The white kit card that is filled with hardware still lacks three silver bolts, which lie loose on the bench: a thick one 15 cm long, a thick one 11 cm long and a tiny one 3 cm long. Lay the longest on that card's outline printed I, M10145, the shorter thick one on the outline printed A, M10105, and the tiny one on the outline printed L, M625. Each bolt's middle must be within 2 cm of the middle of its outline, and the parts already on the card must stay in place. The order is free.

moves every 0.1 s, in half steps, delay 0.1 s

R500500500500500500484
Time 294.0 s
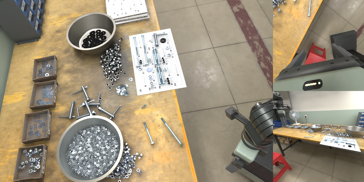C559 R553690294501600500562499579110e577623302

R489500509500502500500
R473500521500506500467
R448500538500510500500
R426500555500516500460
R410500567501520502472
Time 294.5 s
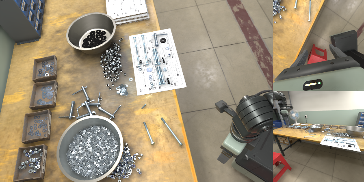C559 R545690301501600500566499575074e571623305

R401500572501520502474
R400500575501520502500
R399500576501522502500
R404500573499522503500
R413500565499518503500
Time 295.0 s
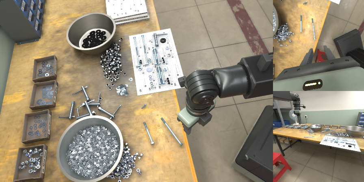C559 R519690321501600500580499560044e545623321

R432500550501514502500
R455500534501510502500
R476500519501506502500
hold
R498500501
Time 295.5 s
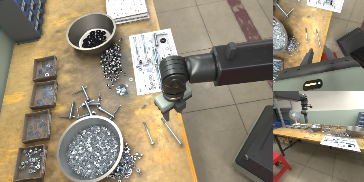C559 R505690331500600499586500552044e530623332

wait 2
R499502498
R499510498e501510497
R500522500e502522499
R502534499e502534499
R500542500e502540499
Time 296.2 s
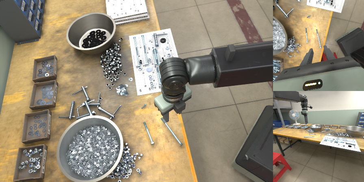C559 R505692331500600500586500552044e530625332

R500550500e500544500
R500558500e500544500
R500554500e502544499
R500556500e500542500
R500554500e502542499
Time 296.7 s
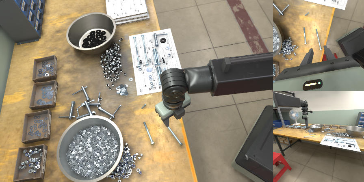C559 R505704331500600500586500552044e530637331

R500558500e502544499
R500556500e502544499
R500556500e502542499
R500554500e502542499
R500556500e502544499
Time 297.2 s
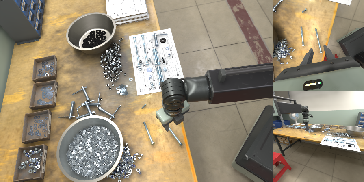C559 R505717331500600500586500552044e530650331

R500558500e502544499
R500558500e502542499
R500556500e502544499
R500556500e502544499
R500556500e502544499
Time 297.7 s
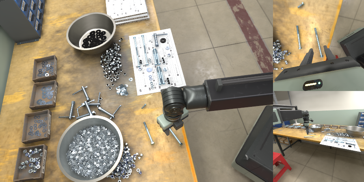C559 R505729331500600500586500552044e530662331

R500554500e502544499
R500546500e502544499
R501534502e502534499
R501518502e502518499
hold
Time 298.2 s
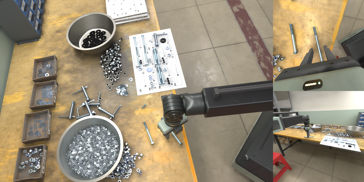C559 R505741331500600500586500552044e530674332

hold
R500498507
R498498513500500500460
R497498511500500500460
R498500504500500500460
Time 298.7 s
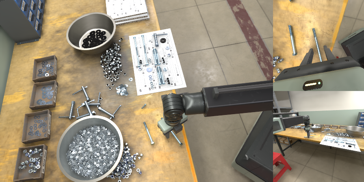C559 R505742333500600500586500552044e530674333

R500500500500500500462
hold
hold
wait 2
R500496500
R500482500e502482499
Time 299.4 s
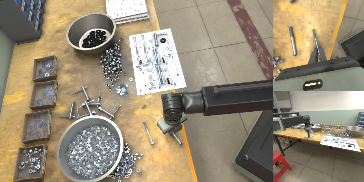C559 R505741333500600500586500552009e530674333

R500466500e502466499
R500454500e502458499
R500454500e502456499
R500462500e502464499
R501480502e502480499
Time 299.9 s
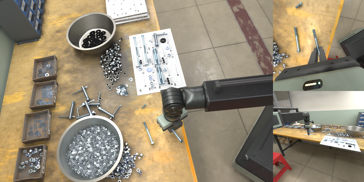C559 R505732333500600500586500552009e530666333

hold
hold
hold
hold
R503498520500502500500
R504498542500506500500
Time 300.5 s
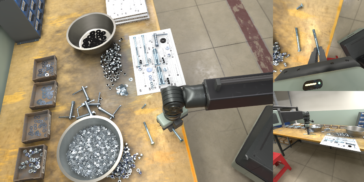C559 R505730333500600500586500552009e530663333

R508500570500512500500
R509500593500514500500
R512500608500516500500
R512500612502518499500
R513500614503518501500
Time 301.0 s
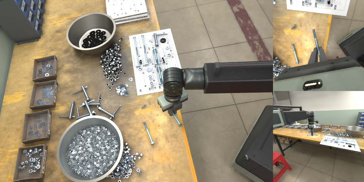C559 R507730354500600499591500542009e532663351

R511500615503518501500
R511498615502518499500
R511500615502516499500
R513500614500516500500
R512500612501518502500
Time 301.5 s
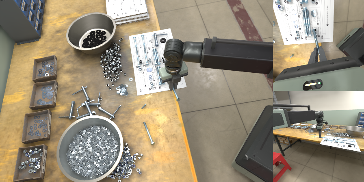C559 R511730385500600500596500526009e535663378

R511498603503516501500
R510498590502514499500
R508500568502510499500
R504500542500506500500
R503500520
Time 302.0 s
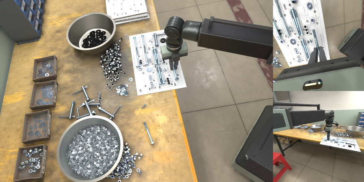C559 R514730411500600500599500513009e536663401

hold
R500498500
hold
hold
hold
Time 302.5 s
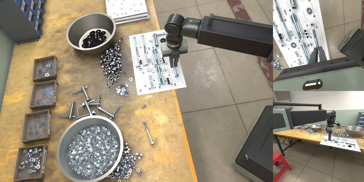C559 R514730414500600500599500512009e537663403

R500504500
R500518500e501520497
R500534500e501534497
R500544500e501542497
R500542500e502544499
R500532500e502532499
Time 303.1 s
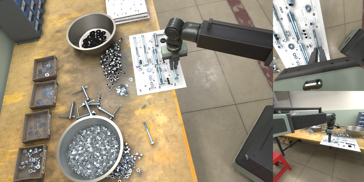C559 R514737414500600500599500512009e537670403

Re502516499
hold
hold
hold
hold
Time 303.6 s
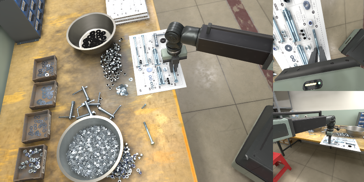C559 R514741414500600500599500512009e537674403

R500500500500502500512
hold
hold
hold
hold
hold
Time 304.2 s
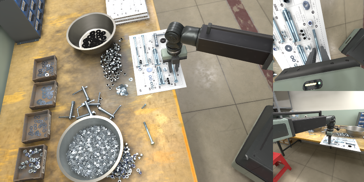C559 R514741414500600500599500511021e537674403

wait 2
R500496500
R500482500e501484497
R500466500e501466497
R502454499e502458499
R500454500e502456499
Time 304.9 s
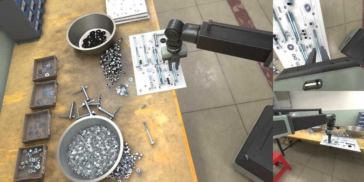C559 R514736414500600500599500511021e537670403

R500464500e502464499
R500480500e502482499
hold
hold
R493502481500498500504
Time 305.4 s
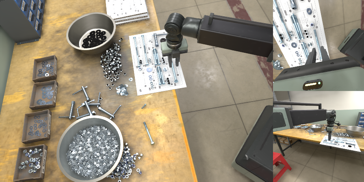C559 R514729414500600500599500511021e537662403

R483500457500496500508
R470500427500494500500
R462500406500492500511
R455500392500490500500
R454500385500490500504
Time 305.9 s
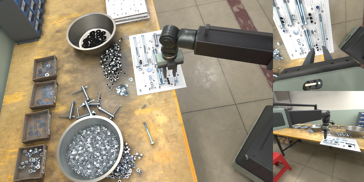C559 R507730396500600500599500516032e531663390

R454498385500490500500
R454498385498490501500
R451500385498490501500
R452500386498490501500
R454500385498492501500
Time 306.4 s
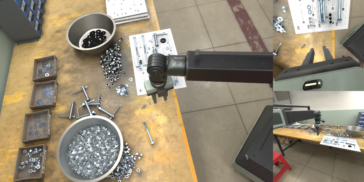C559 R493730364500600501597499526036e519663362

R455498387498492501500
R457500395498490501500
R463500408498492501500
R473500432500494500500
R481498458
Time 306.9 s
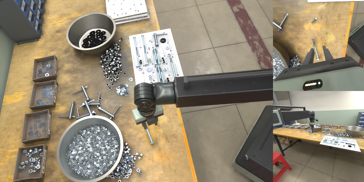C559 R482730337500600501594500533036e507663337

R492498479
hold
hold
hold
hold
R500510500e503510501
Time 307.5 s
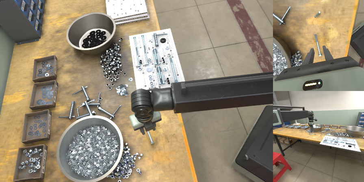C559 R480730333500600501594500534036e505662332

R500526500e503528501
R498542501e503538501
R500548500e503544501
R500546500e503544501
R500534500e503536501
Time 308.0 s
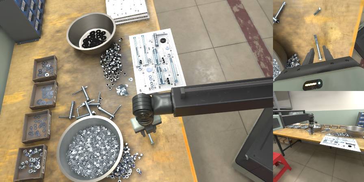C559 R480738333500600500594500534036e505670332

R500516500e503516501
hold
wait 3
R500500500500500500464
hold
hold
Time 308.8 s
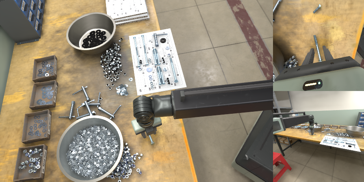C559 R480742333500600500594500534036e505675332

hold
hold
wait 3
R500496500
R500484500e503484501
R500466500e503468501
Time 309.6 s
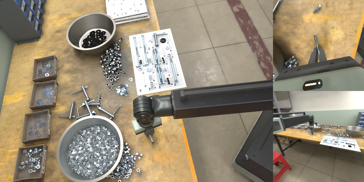C559 R480741333500600500594500534009e505674332

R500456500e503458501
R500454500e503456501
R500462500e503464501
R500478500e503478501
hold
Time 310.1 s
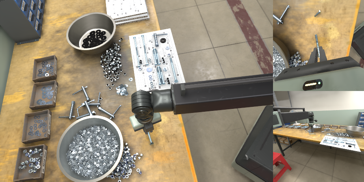C559 R480731333500600500594500534000e505664332

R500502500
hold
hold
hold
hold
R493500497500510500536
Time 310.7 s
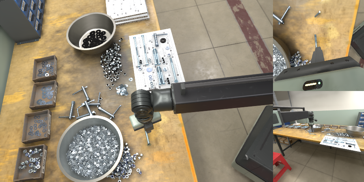C559 R480731333500600500594500534000e505664332

R488500496500518500500
R488500496498520501500
R491500496498518501500
hold
hold
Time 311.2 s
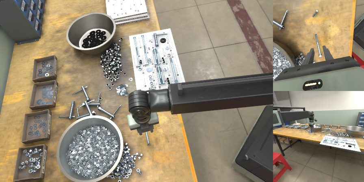C559 R477731332500600500598500520036e502664332

R499500498
hold
R500500500
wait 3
R500504500
R500518500e500518500
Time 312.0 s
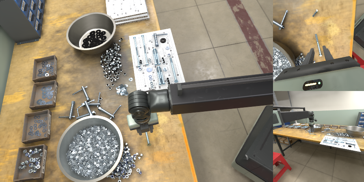C559 R477731332500600500598500520036e502664331

R500534500e500534500
R500546500e500542500
R500544500e500544500
R500536500e500536500
R500518500e500518500
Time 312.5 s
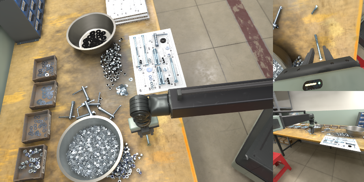C559 R477739332500600500598500520036e502672332

hold
hold
R500498500500500500464
R500500500
hold
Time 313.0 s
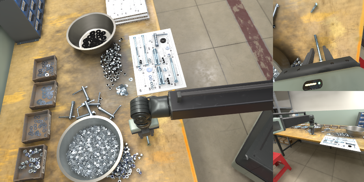C559 R477742332500600500598500520036e502675332

hold
hold
hold
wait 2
R500496500
R500486500e500486500
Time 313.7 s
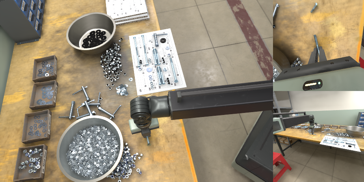C559 R477742332500600500598500520009e502675332

R500468500e500470500
R500456500e500458500
R502454499e502456499
R500462500e502462499
R500476500e500478500
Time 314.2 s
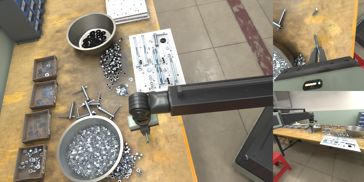C559 R477732332500600500598500520009e502666331

hold
hold
hold
hold
R500500519500502500500
R498500543
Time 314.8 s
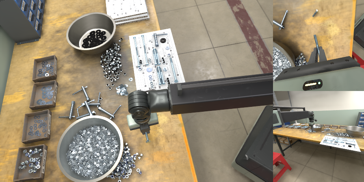C559 R477731332500600500598500520009e502663331

R495500573500502500500
R494500595500504500500
R496500608500504500500
R494500614503504501500
R492500615503504501500
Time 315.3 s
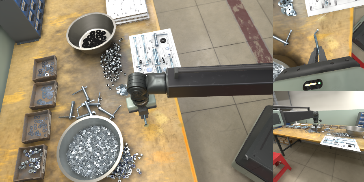C559 R476731353500600499599500517009e501663350

R494500616500504500500
R495500615500504500500
R494500614503504501500
R493500605503504501500
R495500592500504500500
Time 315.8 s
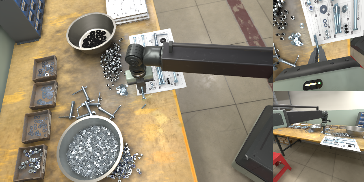C559 R475731384500600500599500513009e499663378

R497500568
R498500543
R500500519503502501500
hold
hold
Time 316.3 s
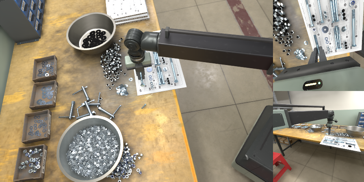C559 R474731400500600500599500511009e498663392

R500500500
hold
R500510500e499510503
R500526500e499528503
R500540500e498538501
R500544500e498542501
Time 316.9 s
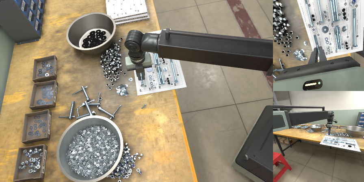C559 R474733400500600500599500511009e498666392

R500538500e498540501
R500524500e498524501
hold
R502498499
hold
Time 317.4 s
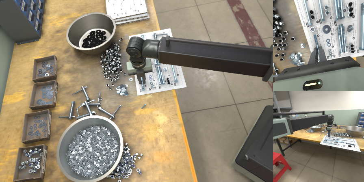C559 R474741401500600500599500511009e498674392

hold
hold
R500498500500500500512
hold
R500500500
hold
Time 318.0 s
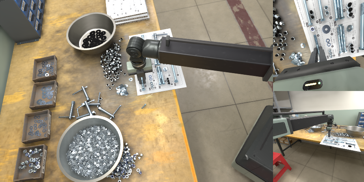C559 R474741400500600501599500511009e498674392

hold
hold
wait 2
R500494500
R500482500e498482501
R500466500e499468503
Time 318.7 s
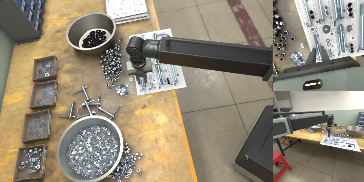C559 R474740400500600501599500511021e498674392

R500454500e499458503
R500454500e498456501
R500462500e498464501
R500480500e498480501
hold
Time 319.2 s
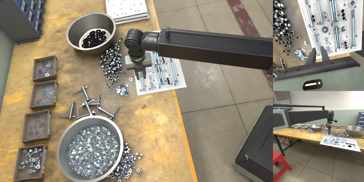C559 R474730400500600500599500511021e498663392

hold
hold
hold
R500500493500486500500
R501500483500470500503
R501500474500450500500
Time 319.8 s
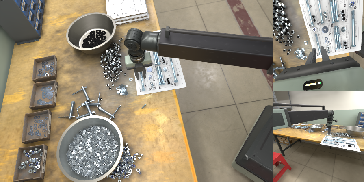C559 R474730400500600500599500515021e498663392

R500500465500434500504
R501500460500426500500
R500500458500422500500
R500500458498422501500
R500500458498420501500
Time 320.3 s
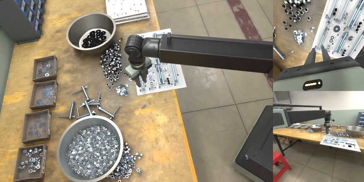C559 R474730390499600500572501569025e499663383

R501500460501420502500
R500500458501420502500
R502500457501420502500
R500500458501420502500
R500500458501420502500
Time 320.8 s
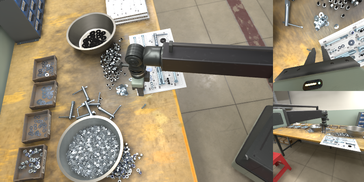C559 R474730379498600498504502600025e500663374

R500500458501422502500
R500500462501428502500
R501500467501436502500
R501500474501452502500
R500500484500470500500
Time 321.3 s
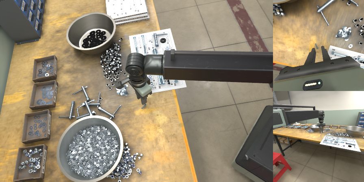C559 R474730368498600498438500579025e500663365

R500500493498486501500
hold
R501498502500500500500
hold
R500502500
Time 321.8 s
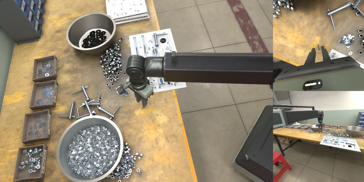C559 R474730366498600497428500569025e500663363

R500510500e500512500
R500526500e500526500
R500542500e500538500
R500548500e500544500
R500544500e500544500
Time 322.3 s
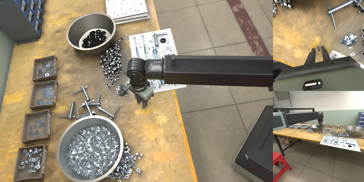C559 R474735366498600497428500569025e500668363

R500534500e500534500
hold
hold
hold
R498500497
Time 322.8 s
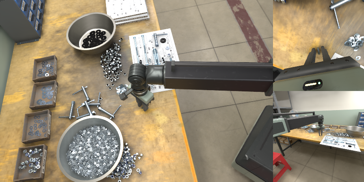C559 R474742366498600497428500569025e500675363

R497500495500500500475
hold
hold
hold
hold
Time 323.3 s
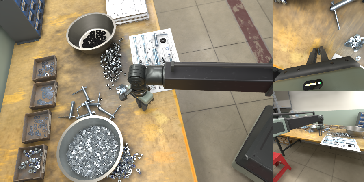C559 R474742365498600497428500569005e500675363

hold
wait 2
R499494498
R499482498e497482499
R500466500e498468501
R501454502e499460503
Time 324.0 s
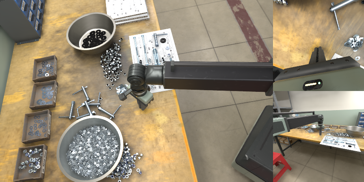C559 R474740365498600497428500569005e500673362

R500454500e500456500
R500462500e500464500
R500480500e500480500
hold
hold
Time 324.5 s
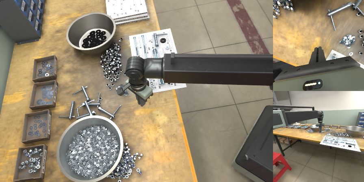C559 R474730365498600497428500569005e500663362

R503500520500514500500
R505500544500530500500
R509500572499548503500
R511498594499564503500
R513498609498574504500
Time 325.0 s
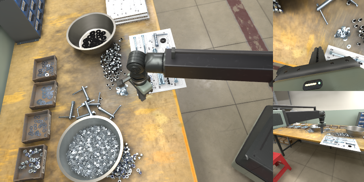C559 R475731374497600498444500583005e501664370

R513500614498578504500
R514500616498580504500
R514498616498580504500
R514498616496580505500
R514498616496578505500
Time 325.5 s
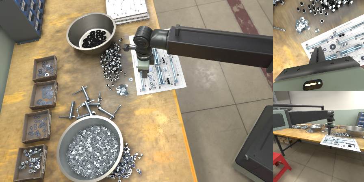C559 R479730405492600499515502599005e507663397

R514498616496578505500
R514498616494580506500
R513498614492580507500
R513498614492578507500
R513498607494572506500
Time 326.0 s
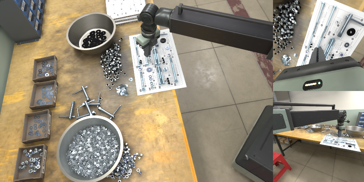C559 R483730437488599501579509560005e513664424

R513498595494564506500
R508498568496546505500
R504498542497528502500
R503498520500514500500
hold
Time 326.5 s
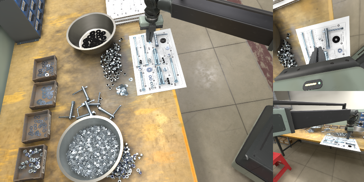C559 R486730459485599503598515513005e516664443

R502500499
R500500500500500500500
R500500500
R500510500e501510502
R500528500e501528502
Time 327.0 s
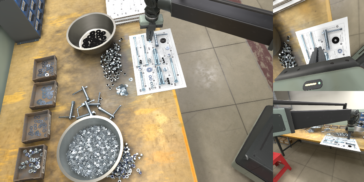C559 R486730460485599504598514511005e516663443

R500542500e500540500
R500544500e500544500
R500540500e500540500
R500526500e500526500
hold
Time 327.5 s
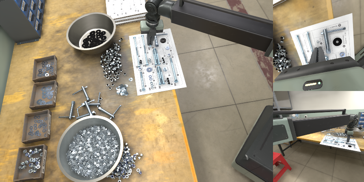C559 R486740460485599504598514511005e516673443

hold
R500498500500500500510
R500500500500500500508
hold
hold
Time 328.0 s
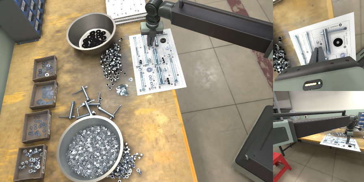C559 R486741460485599504598514511015e516675443

hold
hold
R500498500
R500488500e502488499
R500474500e502474499
R502458499e503464501
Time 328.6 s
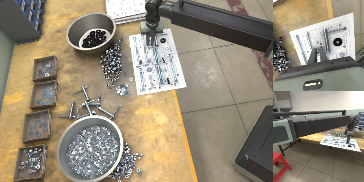C559 R486739460485599504598514511013e516674443

R502448499e506458499
R500442500e506456499
R500442500e504456500
R500444500499500498500e503456501
R500442500e503456501
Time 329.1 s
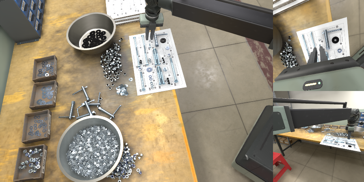C559 R486727460484599504598516511013e517662443

R500444500e500458500
R500444500e500458500
R499450498e497456499
R499464498e496462500
R500482500e498482501
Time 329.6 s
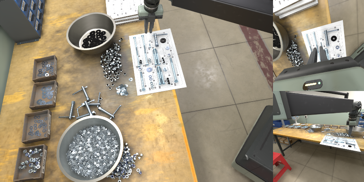C559 R486714460485599504598515511013e517649443

hold
hold
hold
hold
hold
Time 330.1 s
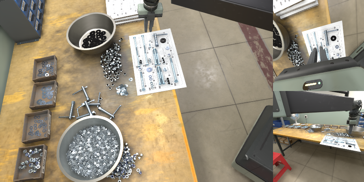C559 R486713460485599503598515511013e517647443

hold
hold
hold
hold
hold
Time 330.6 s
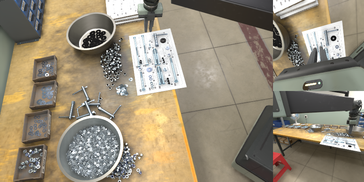C559 R486713460485599503598515511013e517647443

done
